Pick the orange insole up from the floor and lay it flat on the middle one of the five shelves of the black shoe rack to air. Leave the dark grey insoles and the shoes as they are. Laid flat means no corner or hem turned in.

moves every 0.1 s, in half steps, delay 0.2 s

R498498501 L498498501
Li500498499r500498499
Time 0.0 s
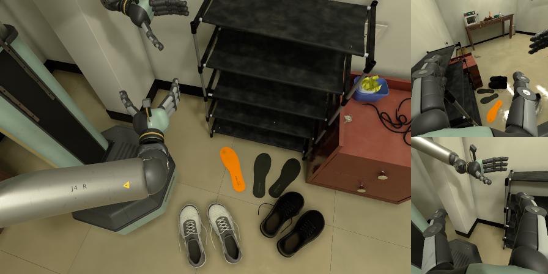C561 R452636362485508599599504515126t500425645i523574647m500574647r477574647e412574268 L464629423586513451449529419126t500576645i523426647m500426647r477426647e349573428

Li500490495r500490495
Li500486493r500486493
Li500480489r500480489
Li500485491r500485491
Li500487491r500487491
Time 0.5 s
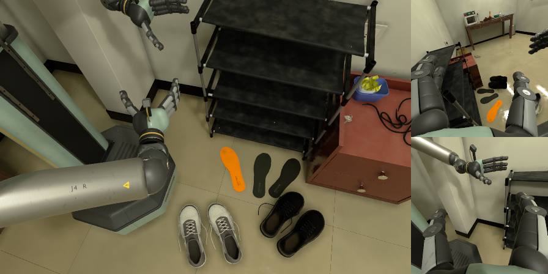C561 R452636362485508599599504515126t500425645i523574647m500574647r477574647e412574268 L465629423586514451449529419126t500576645i523416642m500426647r477416642e349573428

Li500491493r500491493
hold
Li500497497r500497497
R496498495 L507500490503500503500t500496500m500504500
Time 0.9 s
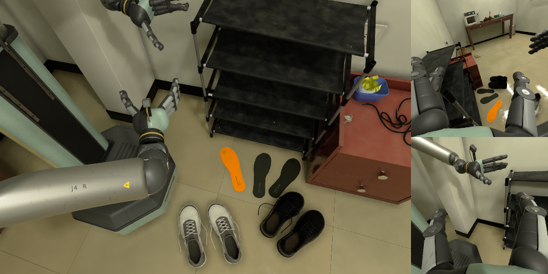C561 R452636362485508599599504515126t500425645i523574647m500574647r477574647e412574268 L465629423586514451449529419126t500576645i523399631m500426647r477399631e349573428

R491496489 L519504479510502509500t500493500m500508500
R487492480500502500500 L534508463515506515500t500490500m500510500
R484490472 L548514451520506520500t500489500m500510500
R481488467502502499500 L554520444524506525500t500491500m500510500
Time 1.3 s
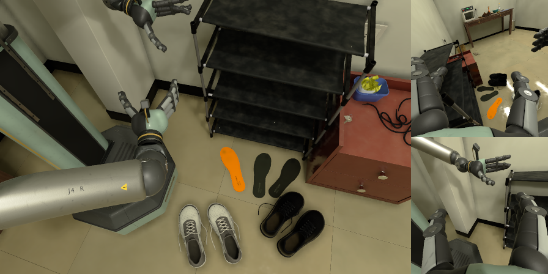C561 R451635361485508599599504515126t500425645i523574647m500574647r477574647e411574267 L468630419585520451447531421121t500571645i523401632m500432647r477401632e350573427

R478486466502504499500 L556526443526506526500t500492500m500511500
R478486464 L557534445526506526500t500494500m500510500
R478486464500502500500 L559542446525506526500t500494500m500504500
R478486464500504500500 L560548448525506526500t500494499m500503500
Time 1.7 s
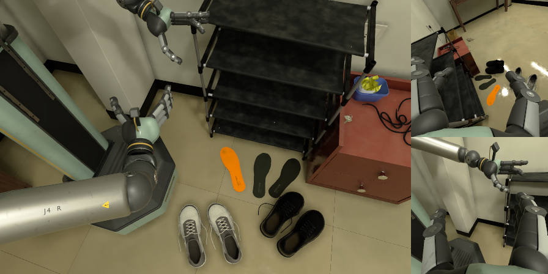C561 R447633354488507599599504512126t500425645i523574647m500574647r477574647e405573260 L480636407577543452437534430097t500560646i523401632m500445647r477401632e355578424

R479486463 L559550450524506529500t500501500i500497497m500507500r500497497
R478488464502502499500 L559552455522506530500t500488501i500499499m500527498r500499499
R481486467502502499500 L559556459522506530500t500501500i500496497m500501500r500496497
R481488471502502499500 L558556464520506531500t500498499m500493500
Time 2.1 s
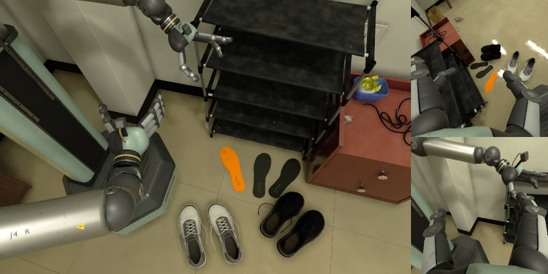C561 R442630345490507599599504510126t500425645i523574647m500574647r477574647e398571252 L494647395563566459427531439087t500556646i523401633m500452647r477401633e370586420

R482490475502502499500 L559554470518506531500t500498499m500489500
R487492480500502500500 L558550477515508530500t500499499m500494500
R492492486 L555544485513510529500
R492496492 L545532493509508526500m500498500
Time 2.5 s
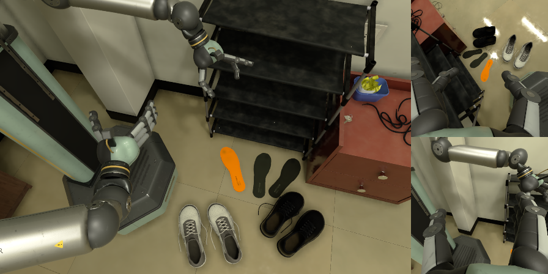C561 R439628339491506599600503508126t500425645i523574647m500574647r477574647e392569247 L507660388543584467418521447082t500552645i523398630m500452647r477398630e393593418

R495498498 L530518500506506519500
L516508502503504512500
L505502502
hold
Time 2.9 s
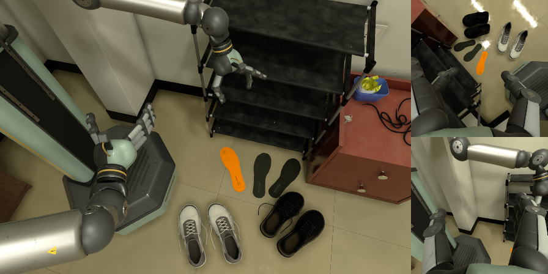C561 R438627337492507599600504508126t500425645i523574647m500574647r477574647e390568246 L515667387526592470413510452084t500552645i523397629m500450647r477397629e414593416

hold
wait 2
R499498503
L499496503
hold
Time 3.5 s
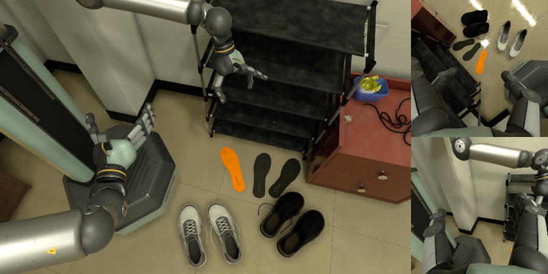C561 R438627337492507599600504508126t500425645i523574647m500574647r477574647e390568246 L516667387525592470412509453084t500552645i523397629m500450647r477397629e416592416

hold
hold
L498500501
R498504501e502504499 L498506501e500506496
R498512501e502512499 L498512501e500514496
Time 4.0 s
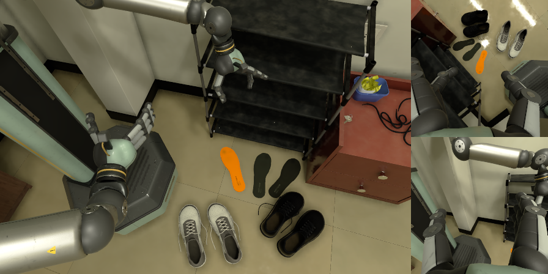C561 R438627337492507599600504508126t500425645i523574647m500574647r477574647e390568246 L516667387525592470412509453084t500552645i523397629m500450647r477397629e416592416

R498518501e502520499 L498518501e501522497
R501524502e502526499 L498524501e502526499
R499530503e502532499 L498530501e502532499
R498536501e501538502 L500536500e503538501
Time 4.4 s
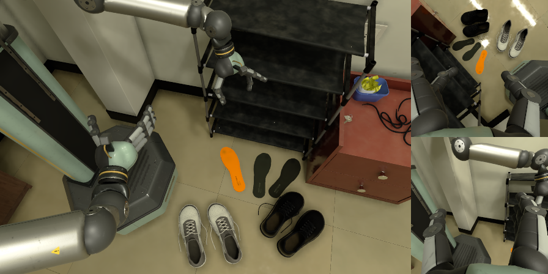C561 R438630337492507599600504508126t500425645i523574647m500574647r477574647e390570245 L515671387525592470412509453084t500552645i523397629m500450647r477397629e416595415

R498542501e503542501 L500542500e503540501
R498548501e506544504 L500546500e503542503
R500550500e507544506 L498548501e503542503
R498546501e504544505 L498546501e503542501
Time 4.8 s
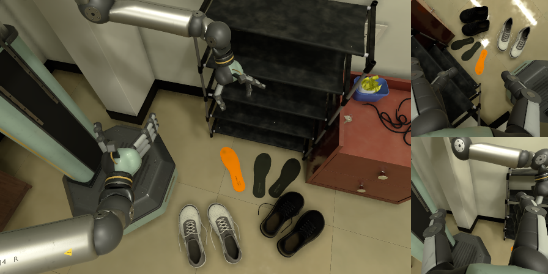C561 R438638337492507599600504508126t500425645i523574647m500574647r477574647e391578246 L516678387525592470412509453084t500552645i523397629m500450647r477397629e416603416

R499538503e500542500 L499540503e502540499
R499540503e501542502 L498540501e502542499
R498540501e503540501 L498538501e503540501
R498538501e500540500 L498538501e503540501
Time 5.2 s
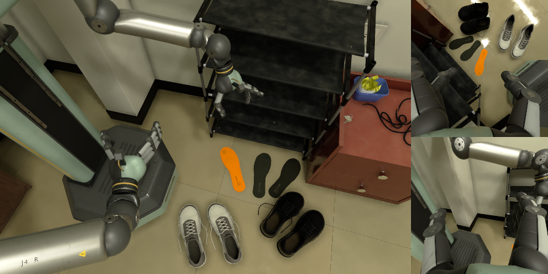C561 R438650337492507599600504508126t500425645i523574647m500574647r477574647e391588246 L516690387525592470412509453084t500552645i523397629m500450647r477397629e416612416

R500538500e500540500 L499538503e502540499
R498540501e503540501 L500540500e502540499
R498538501e502540499 L500538500e503540501
R498540501e500542500 L498540501e503542501
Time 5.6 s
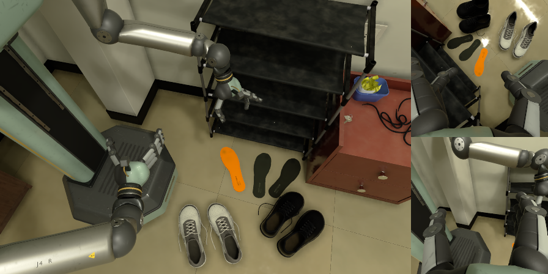C561 R438659337492507599600504508126t500425645i523574647m500574647r477574647e391597246 L515699387525592470412509453084t500552645i523397629m500450647r477397629e416622416

R498540501e500542500 L499538503e500542500
R498542501e503542501 L498540501e502542499
R500540500e503540501 L500540500e502540499
R501538502e500540500 L500538500e502540499
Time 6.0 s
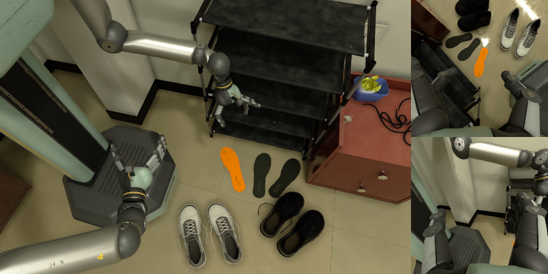C561 R438668337492507599600504508126t500425645i523574647m500574647r477574647e391606246 L516708387525592470412509453084t500552645i523397629m500450647r477397629e416631416

R499540503e501542502 L498540501e503542501
R498540501e500542500 L498540501e501542502
R498542501e501542502 L498542501e503542501
R498540501e501540502 L500540500e502540499
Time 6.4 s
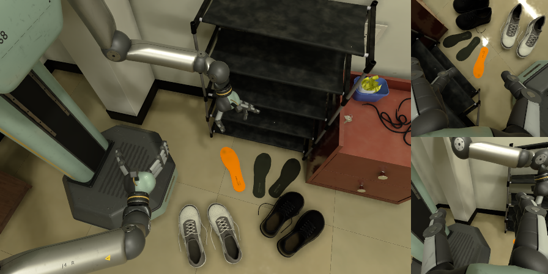C561 R438677337492507599600504508126t500425645i523574647m500574647r477574647e391615246 L515717387525592470412509453084t500552645i523397629m500450647r477397629e416640416

R498538501e500540500 L500538500e502540499
R498540501e503540501 L498540501e502540499
R500540500e503540501 L499538503e501540502
R501538502e500540500 L498538501e500540500
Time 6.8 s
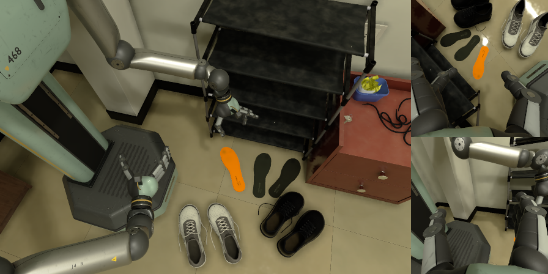C561 R438686337492507599600504508126t500425645i523574647m500574647r477574647e391625246 L516726387525592470412509453084t500552645i523397629m500450647r477397629e416649416

R499538503e500540500 L500538500e502540499
R498542501e501542502 L500542500e503540501
R500538500e500542500 L501538502e502542499
R498538501e500542500 L498538501e500542500
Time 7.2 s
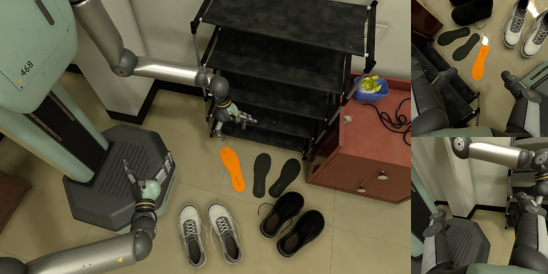C561 R438696337492507599600504508126t500425645i523574647m500574647r477574647e391633246 L515736387525592470412509453084t500552645i523397629m500450647r477397629e416658416

R498542501e500542500 L498540501e500542500
R500540500e500540500 L500538500e500540500
R500540500e500540500 L500540500e502540499
R498540501e500540500 L500540500e503540501
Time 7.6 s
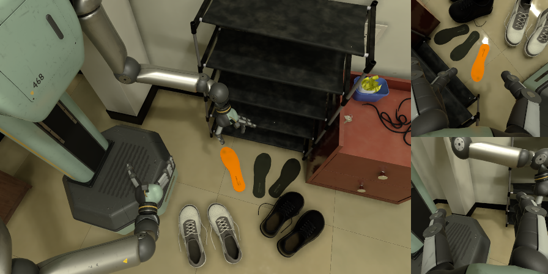C561 R438705337492507599600504508126t500425645i523574647m500574647r477574647e391643246 L515745387525592470412509453084t500552645i523397629m500450647r477397629e416667416

R498540501e501542502 L498542501e501540502
R500538500e500540500 L498538501e500540500
R498540501e500542500 L498540501e500542500
R498540501e500542500 L500538500e502542499
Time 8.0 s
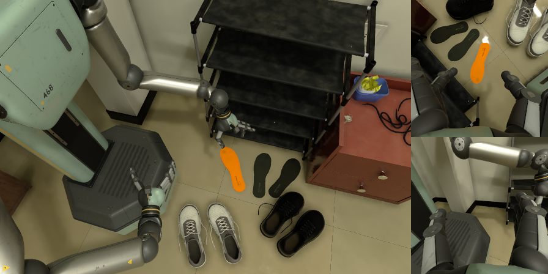C561 R438714337492507599600504508126t500425645i523574647m500574647r477574647e391652246 L515754387525592470412509453084t500552645i523397629m500450647r477397629e416676416

R500538500e500540500 L500536500e502542499
R501534502e498540496 L500534500e499542498
R501526502e496536495 L500526500e499538498
R498520501e497526497 L500520500e499528498
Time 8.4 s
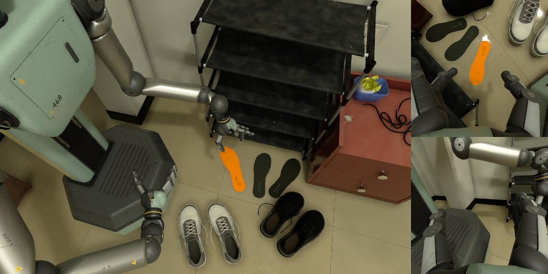C561 R438723337492507599600504508126t500425645i523574647m500574647r477574647e391661246 L515762387525592470412509453084t500552645i523397629m500450647r477397629e416686416

R497514499e500516500 L500514500e500516500
L498508501e501506502
R500502500 Le501500502
hold
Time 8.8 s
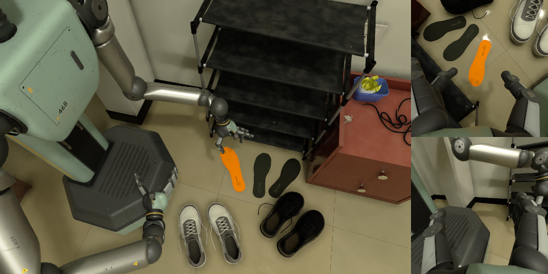C561 R438727337492507599600504508126t500425645i523574647m500574647r477574647e390667245 L516767387525592470412509453084t500552645i523397629m500450647r477397629e416692415

hold
L500500500
hold
R499502503 L500502500
R499510503e500512500 L500510500e500512500
R498522501e500524500 L500522500e500526500
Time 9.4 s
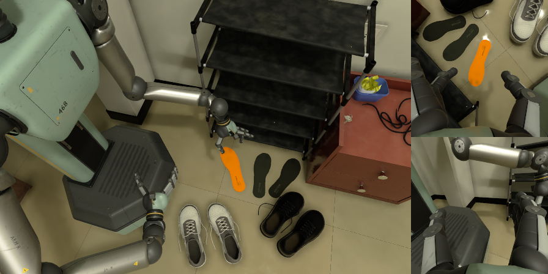C561 R438727337492507599600504508126t500425645i523574647m500574647r477574647e391667245 L515767387525592470412509453084t500552645i523397629m500450647r477397629e416692415

R500534500e500536500 L498534501e500536500
R500544500e503542503 L500542500e501540502
R500552500e507546506 L500552500e503542503
R498552501e504546505 L500552500e503542503
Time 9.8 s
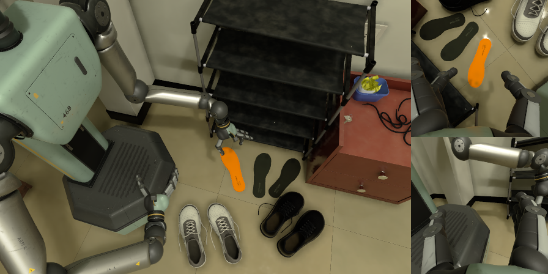C561 R438733337492507599600504508126t500425645i523574647m500574647r477574647e391672245 L515773387525592470412509453084t500552645i523397629m500450647r477397629e416697416

R498544501e501542502 L499542503e501542502
R498538501e500540500 L499536503e500540500
R500540500e500540500 L498540501e500540500
R500540500e501542502 L500542500e502540499
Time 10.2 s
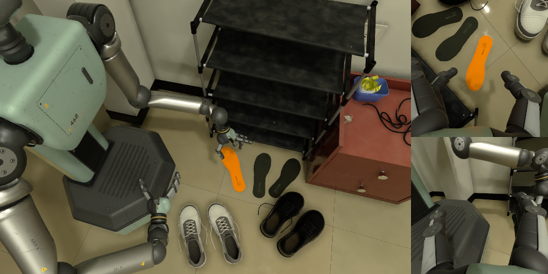C561 R438744337492507599600504508126t500425645i523574647m500574647r477574647e391682246 L515784387525592470412509453084t500552645i523397629m500450647r477397629e416706416

R501536502e500540500 L500538500e500540500
R499538503e500540500 L500536500e500540500
R500540500e499540498 L500538500e500542500
R500540500e500542500 L500540500e500542500
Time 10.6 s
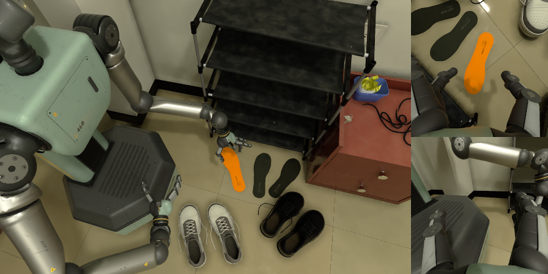C561 R438753337492507599600503508126t500425645i523574647m500574647r477574647e391691246 L515793387525592470412509453084t500552645i523397629m500450647r477397629e416715416

R500540500e500542500 L500540500e500542500
R498540501e500542500 L500540500e500540500
R498534501e497540497 L500534500e499540498
R500524500e493534494 L500524500e497538497
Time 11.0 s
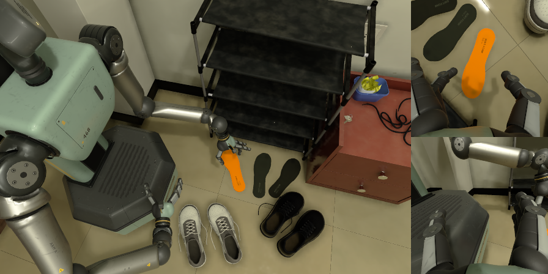C561 R438762337492507599600504508126t500425645i523574647m500574647r477574647e391700246 L515802387525592470412509453084t500552645i523397629m500450647r477397629e416725416

R500512500 L498510501e497522499
hold
L500500500
hold
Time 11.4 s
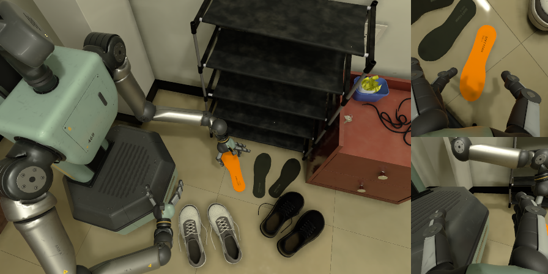C561 R438766337492507599600504508126t500425645i523574647m500574647r477574647e390707245 L515806387525592470412509453084t500552645i523397629m500450647r477397629e416732415

hold
L505522502501502502500
L509546505500502504500
L514570507501502506500
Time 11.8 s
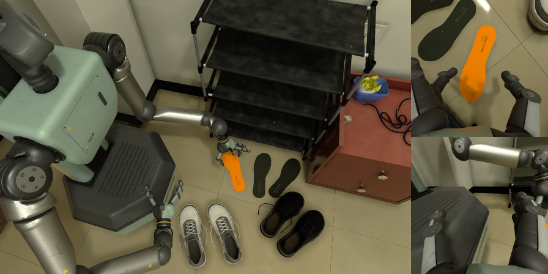C561 R438767337492507599600504508126t500425645i523574647m500574647r477574647e391707245 L516807387525592470412509453084t500552645i523397629m500450647r477397629e416732415

L518586507501504508500
L517588510500504509500
L514580507499502507500
L506560504
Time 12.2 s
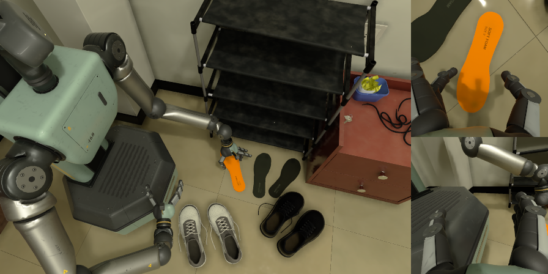C561 R438767337492507599600504508126t500425645i523574647m500574647r477574647e391707245 L519824389519594470411504455084t500552645i523397629m500450647r477397629e428730418

L501542502
L496522502
hold
Lt500498500m500498500
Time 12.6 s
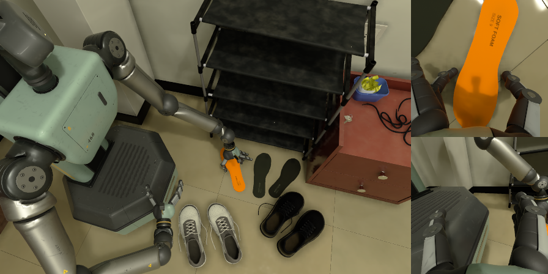C561 R438766337492507599600503508126t500425645i523574647m500574647r477574647e391707245 L521835390517594469410501456085t500554645i523397629m500451647r477397629e443724418

Lt500497500
R500498500 Lm500497500
L494508501t500496501
L494504501t500495501m500502501
Lt500492501m500506501
Lt500489500m500510500
Lt500487500m500512500
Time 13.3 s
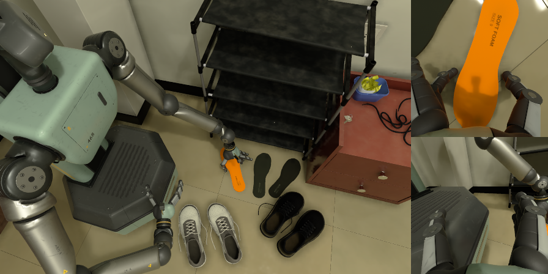C561 R438767337492507599600504508126t500425645i523574647m500574647r477574647e391707245 L521835390516594469410501456085t500553645i523397629m500451646r477397629e443724418

Lm500512500
Lt500489500m500512500
Lm500512500
Lt500491500m500512500
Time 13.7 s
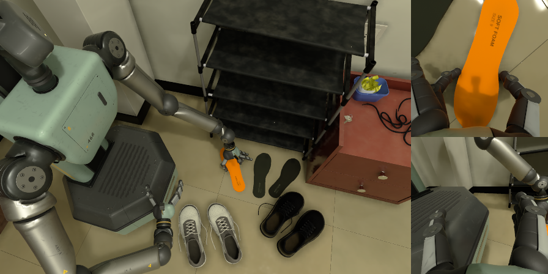C561 R438766337492507599600504508126t500425645i523574647m500574647r477574647e391707245 L521834390516594469410501456072t500548645i523397629m500458646r477397629e443724418

Lt500489500m500512500
Lt500488500m500512500
Lt500488500m500512500
Lt500488500m500513499
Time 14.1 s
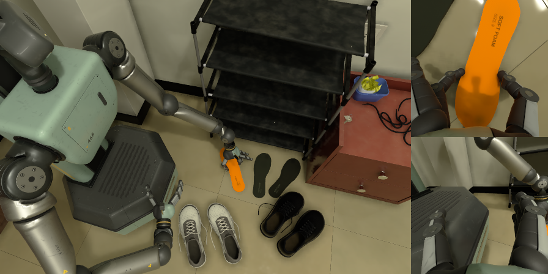C561 R438767337492507599600504508126t500425645i523574647m500574647r477574647e391707245 L521834390517594470410502456061t500544645i523397629m500465647r477397629e443724418

Lt500488500m500514499
Lt500488500
Lt500488500m500503499
Lt500492498i500501501m500513496r500501501
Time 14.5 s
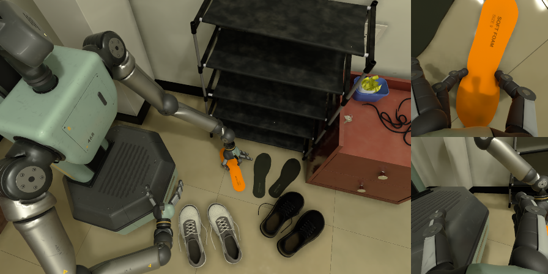C561 R438767337492507599600504508126t500425645i523574647m500574647r477574647e391707245 L521834390517594469410501456049t500538645i523397629m500472647r477397629e443724418

Lt500478494i500504504m500533486r500504504
Lt500467488i500506505m500547474r500506505
Lt500464486i500507506m500541474r500507506
Lt500471487i500508506m500527483r500508506
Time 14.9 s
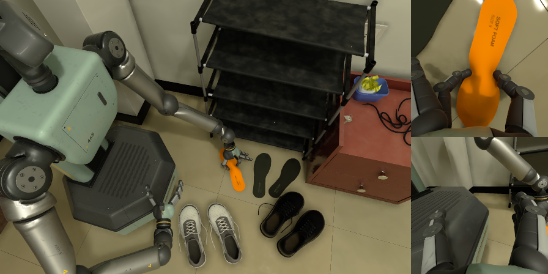C561 R438767337492507599600504508126t500425645i523574647m500574647r477574647e391707245 L521834389516594469410500456033t500534645i523398630m500484644r477398630e443724418

Lt500475490i500506504m500523487r500506504
Lt500477491m500521489
Lt500479492i500505503m500518491r500505503
L497500499t500482494i500506504m500514494r500506504
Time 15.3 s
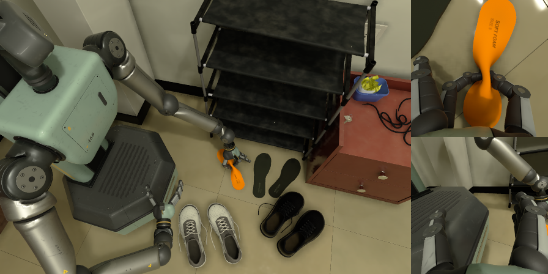C561 R438766337492507599600504508126t500425645i523574647m500574647r477574647e391707245 L521835390516594470410501456004t500522642i523409639m500500638r477409639e443724418

L496482495t500484495i500506504m500511496r500506504
L497456493501500497500t500486496m500509498
L505430496500496491500t500491498i500502501m500502501r500502501
L513414501502494484500t500496499m500496504
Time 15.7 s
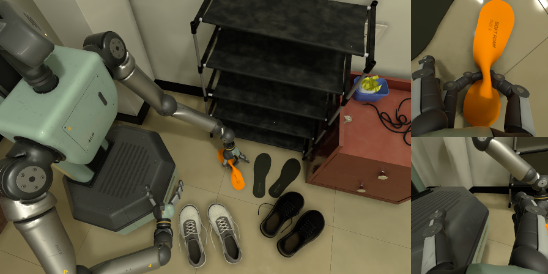C561 R438767337492507599600504508126t500425645i523574647m500574647r477574647e391707245 L520832389516594470410501456004t500522644i523415642m500500639r477415642e441725418

L519406503503490477500t500496499i500499499r500499499
L522402506502488471500m500497502r500499499
L523400507503486468500t500498500m500500501
L526402508505486467500i500498499r500499499
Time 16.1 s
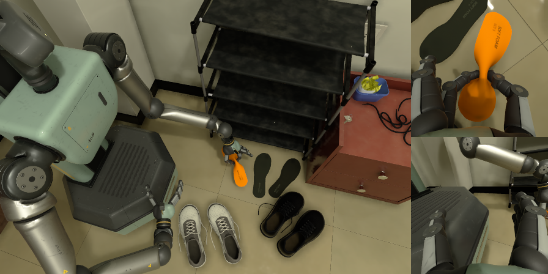C561 R438767337492507599600504508126t500425645i523574647m500574647r477574647e391707245 L524813389531591473414515451009t500521644i523416643m500494644r477416643e425731418

L526402508505486467500t500499500i500497498m500500501r500497498
L526400508505484467500t500499500i500495496r500494496
L525400507508484468500i500493495r500492495
L525402507509484470500t500499500i500492495m500501499r500492495
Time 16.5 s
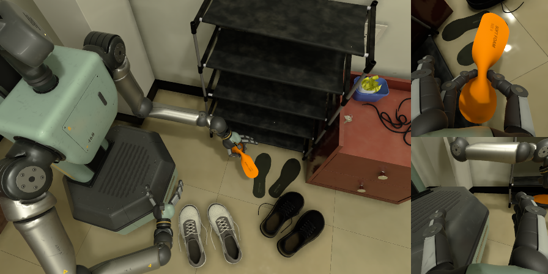C561 R438767337492507599600504508126t500425645i523574647m500574647r477574647e391707245 L530791391555581481426537443013t500522644i523414641m500491646r477414641e412733421

L527402508510484474500i500493496r500493496e510496533
L532400508514482477500t500499500i500495496r500495496
L534400507515482480500i500497497r500496497
L534402509514482483500i500496497
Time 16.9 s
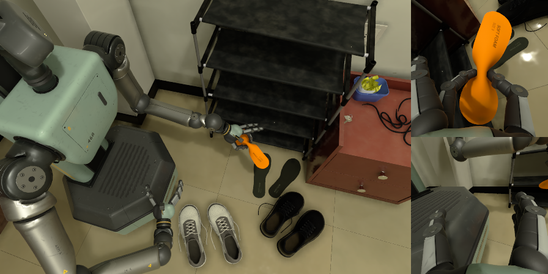C561 R438767337492507599600504508126t500425645i523574647m500574647r477574647e391707245 L536769393572569494443555439016t500522645i523404635m500489647r477405635e409732427

L538406516514482487500m500502500r500497498
L540410522516480491500
L547418532515478494500r500499499
L547432538512480497500t500499500i500497497r500498498
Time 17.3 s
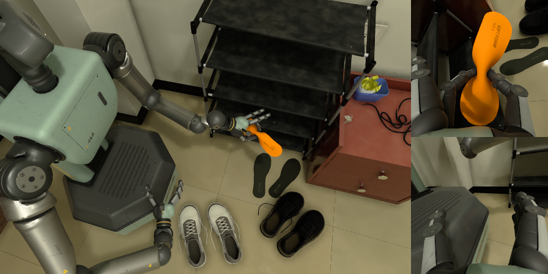C561 R438767337492507599600504508126t500425645i523574647m500574647r477574647e391707245 L545748396580559511458568439017t500523645i523403634m500488647r477401632e422730430

L538450536508484499500
L525468528505488498500e543480499
L512486517e522490501
hold
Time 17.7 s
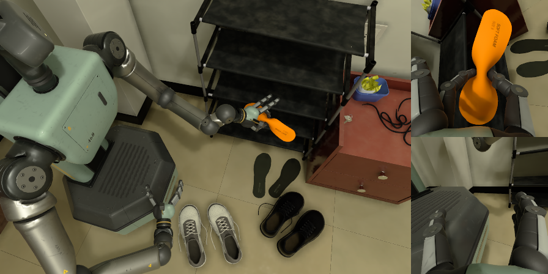C561 R438767337492507599600504508126t500425645i523574647m500574647r477574647e391707245 L553735404579556526468573440018t500523645i523402634m500488647r477402633e440725428

L500498500
L500496500
hold
hold
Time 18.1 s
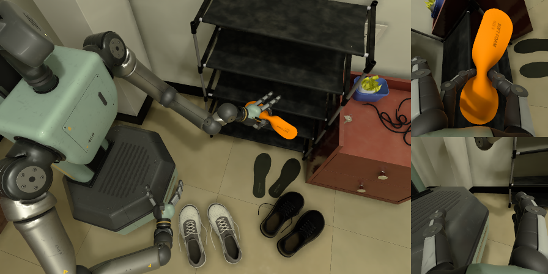C561 R438767337492507599600504508126t500425645i523574647m500574647r477574647e391707245 L554734405578555528469574440018t500523645i523403634m500488647r477402633e443723428

L512490517502496499500
L524484535502490499500
L531482550501488497500
L533484555502488495500
L534488562501488493500
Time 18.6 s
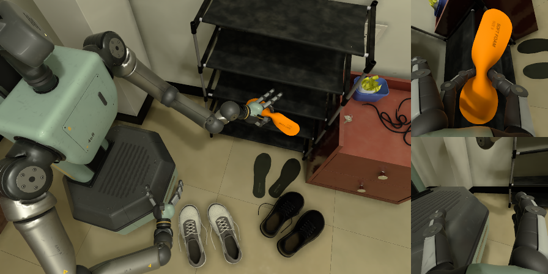C561 R438767337492507599600504508126t500425645i523574647m500574647r477574647e391707245 L557732409578555531472574439018t500523645i523403634m500488647r477402633e445722428

L532492563499488492500
L528498564497488493500e501496517
L526502560499490492500
L519510548499494494500
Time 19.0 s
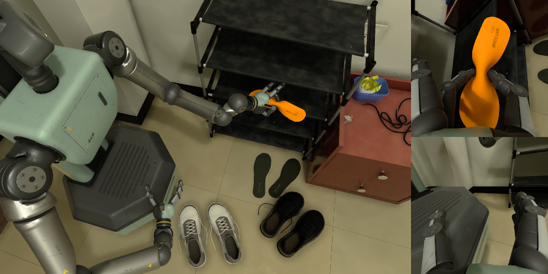C561 R438767337492507599600504508126t500425645i523574647m500574647r477574647e391707245 L565729422577551539481576437018t500523645i523403634m500488647r477402633e447721430

L509516531
L503510516
L501502506
hold
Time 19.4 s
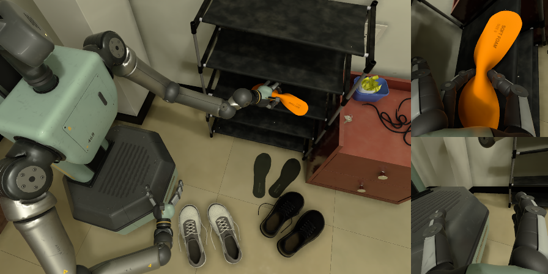C561 R438767337492507599600504508126t500425645i523574647m500574647r477574647e391707245 L569732433577549542487576436018t500523645i523403634m500487648r477402633e446721433

hold
L499496498r500496497
L499494498t500504500m500495500
L500492500t500514500i500493494m500480500
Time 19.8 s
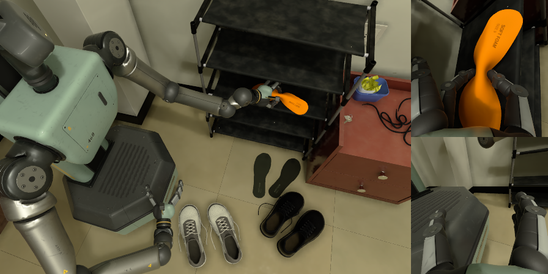C561 R438767337492507599600504508126t500425645i523574647m500574647r477574647e391707245 L569732434577549542487576436018t500523645i523403634m500487648r477402633e446721433

L500490500t500521500m500471499r500498498
L498488501t500519499i500496496m500474498
L498488501t500514499i500498498
L500488500t500506499m500493499
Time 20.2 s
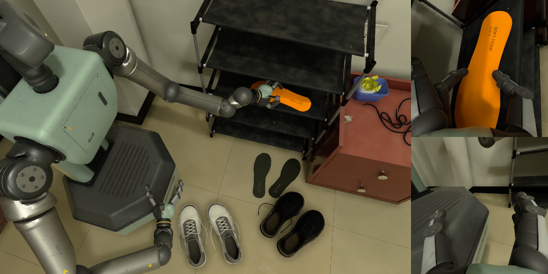C561 R438767337492507599600504508126t500425645i523574647m500574647r477574647e391707245 L569731433577549542487576436053t500537646i523398630m500466648r477398630e446721433

L500488500t500501500m500500499
Lt500503500m500498500
Lt500504500m500496500
hold
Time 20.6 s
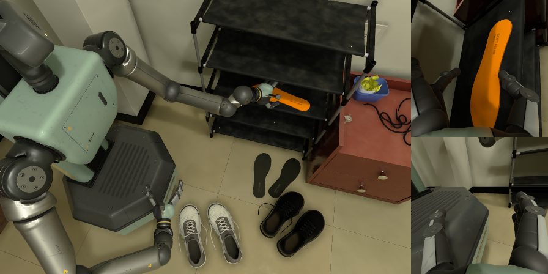C561 R438767337492507599600504508126t500425645i523574647m500574647r477574647e391707245 L569729433577549542487576436072t500546645i523397629m500456646r477398629e447720433

hold
Lm500499500
L498498496
L494498476498504496500
L490498452498508495500
L487498429499514492500e482512488
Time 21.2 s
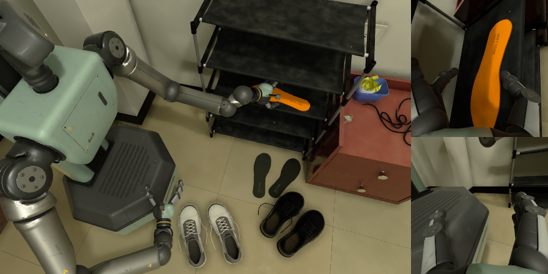C561 R438767337492507599600504508126t500425645i523574647m500574647r477574647e391707245 L569729433577549542487576436079t500549645i523397629m500452647r477398629e447720433

L486498414498518490500e477514488
L489500409495522489500e476514484
L491498404494524487500e475514483
L495500404494524487500e478512484
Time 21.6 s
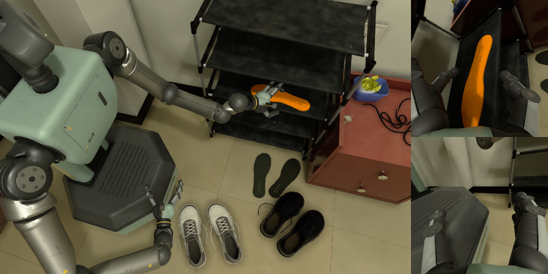C561 R438767337492507599600504508126t500425645i523574647m500574647r477574647e391707245 L567729419583545533485576436079t500549645i523397629m500452647r477398629e443723431

L499498409495524489500e485510485
L499498428496520491500e489506490
L499500452497514493500
L499500477
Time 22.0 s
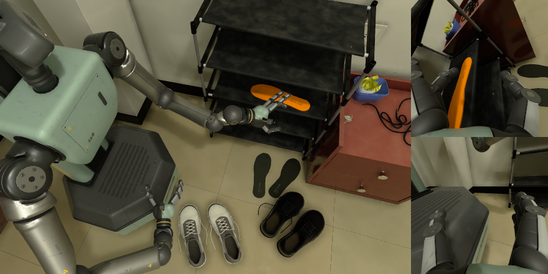C561 R438767337492507599600504508126t500425645i523574647m500574647r477574647e391707245 L567728397591538516480575437079t500549645i523397629m500452647r477398629e439725427

hold
L500496500
hold
hold
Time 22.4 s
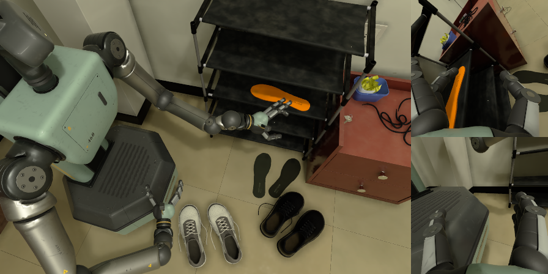C561 R438767337492507599600504508126t500425645i523574647m500574647r477574647e391707245 L566729390593535510478575437079t500549645i523397629m500452647r477398629e438726426

hold
hold
hold
hold
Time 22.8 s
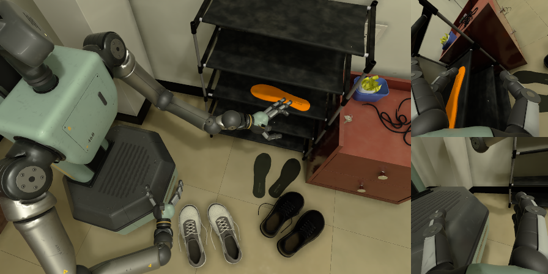C561 R438767337492507599600504508126t500425645i523574647m500574647r477574647e391707245 L567729390593535510478575437079t500549645i523397629m500452647r477398629e438726426

hold
hold
hold
hold
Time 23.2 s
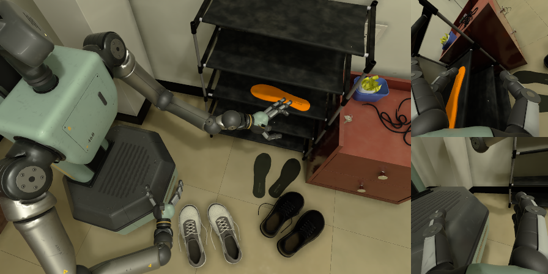C561 R438767337492507599600504508126t500425645i523574647m500574647r477574647e391707245 L567728390593535510478575437079t500549645i523397629m500452647r477398629e438726426

done
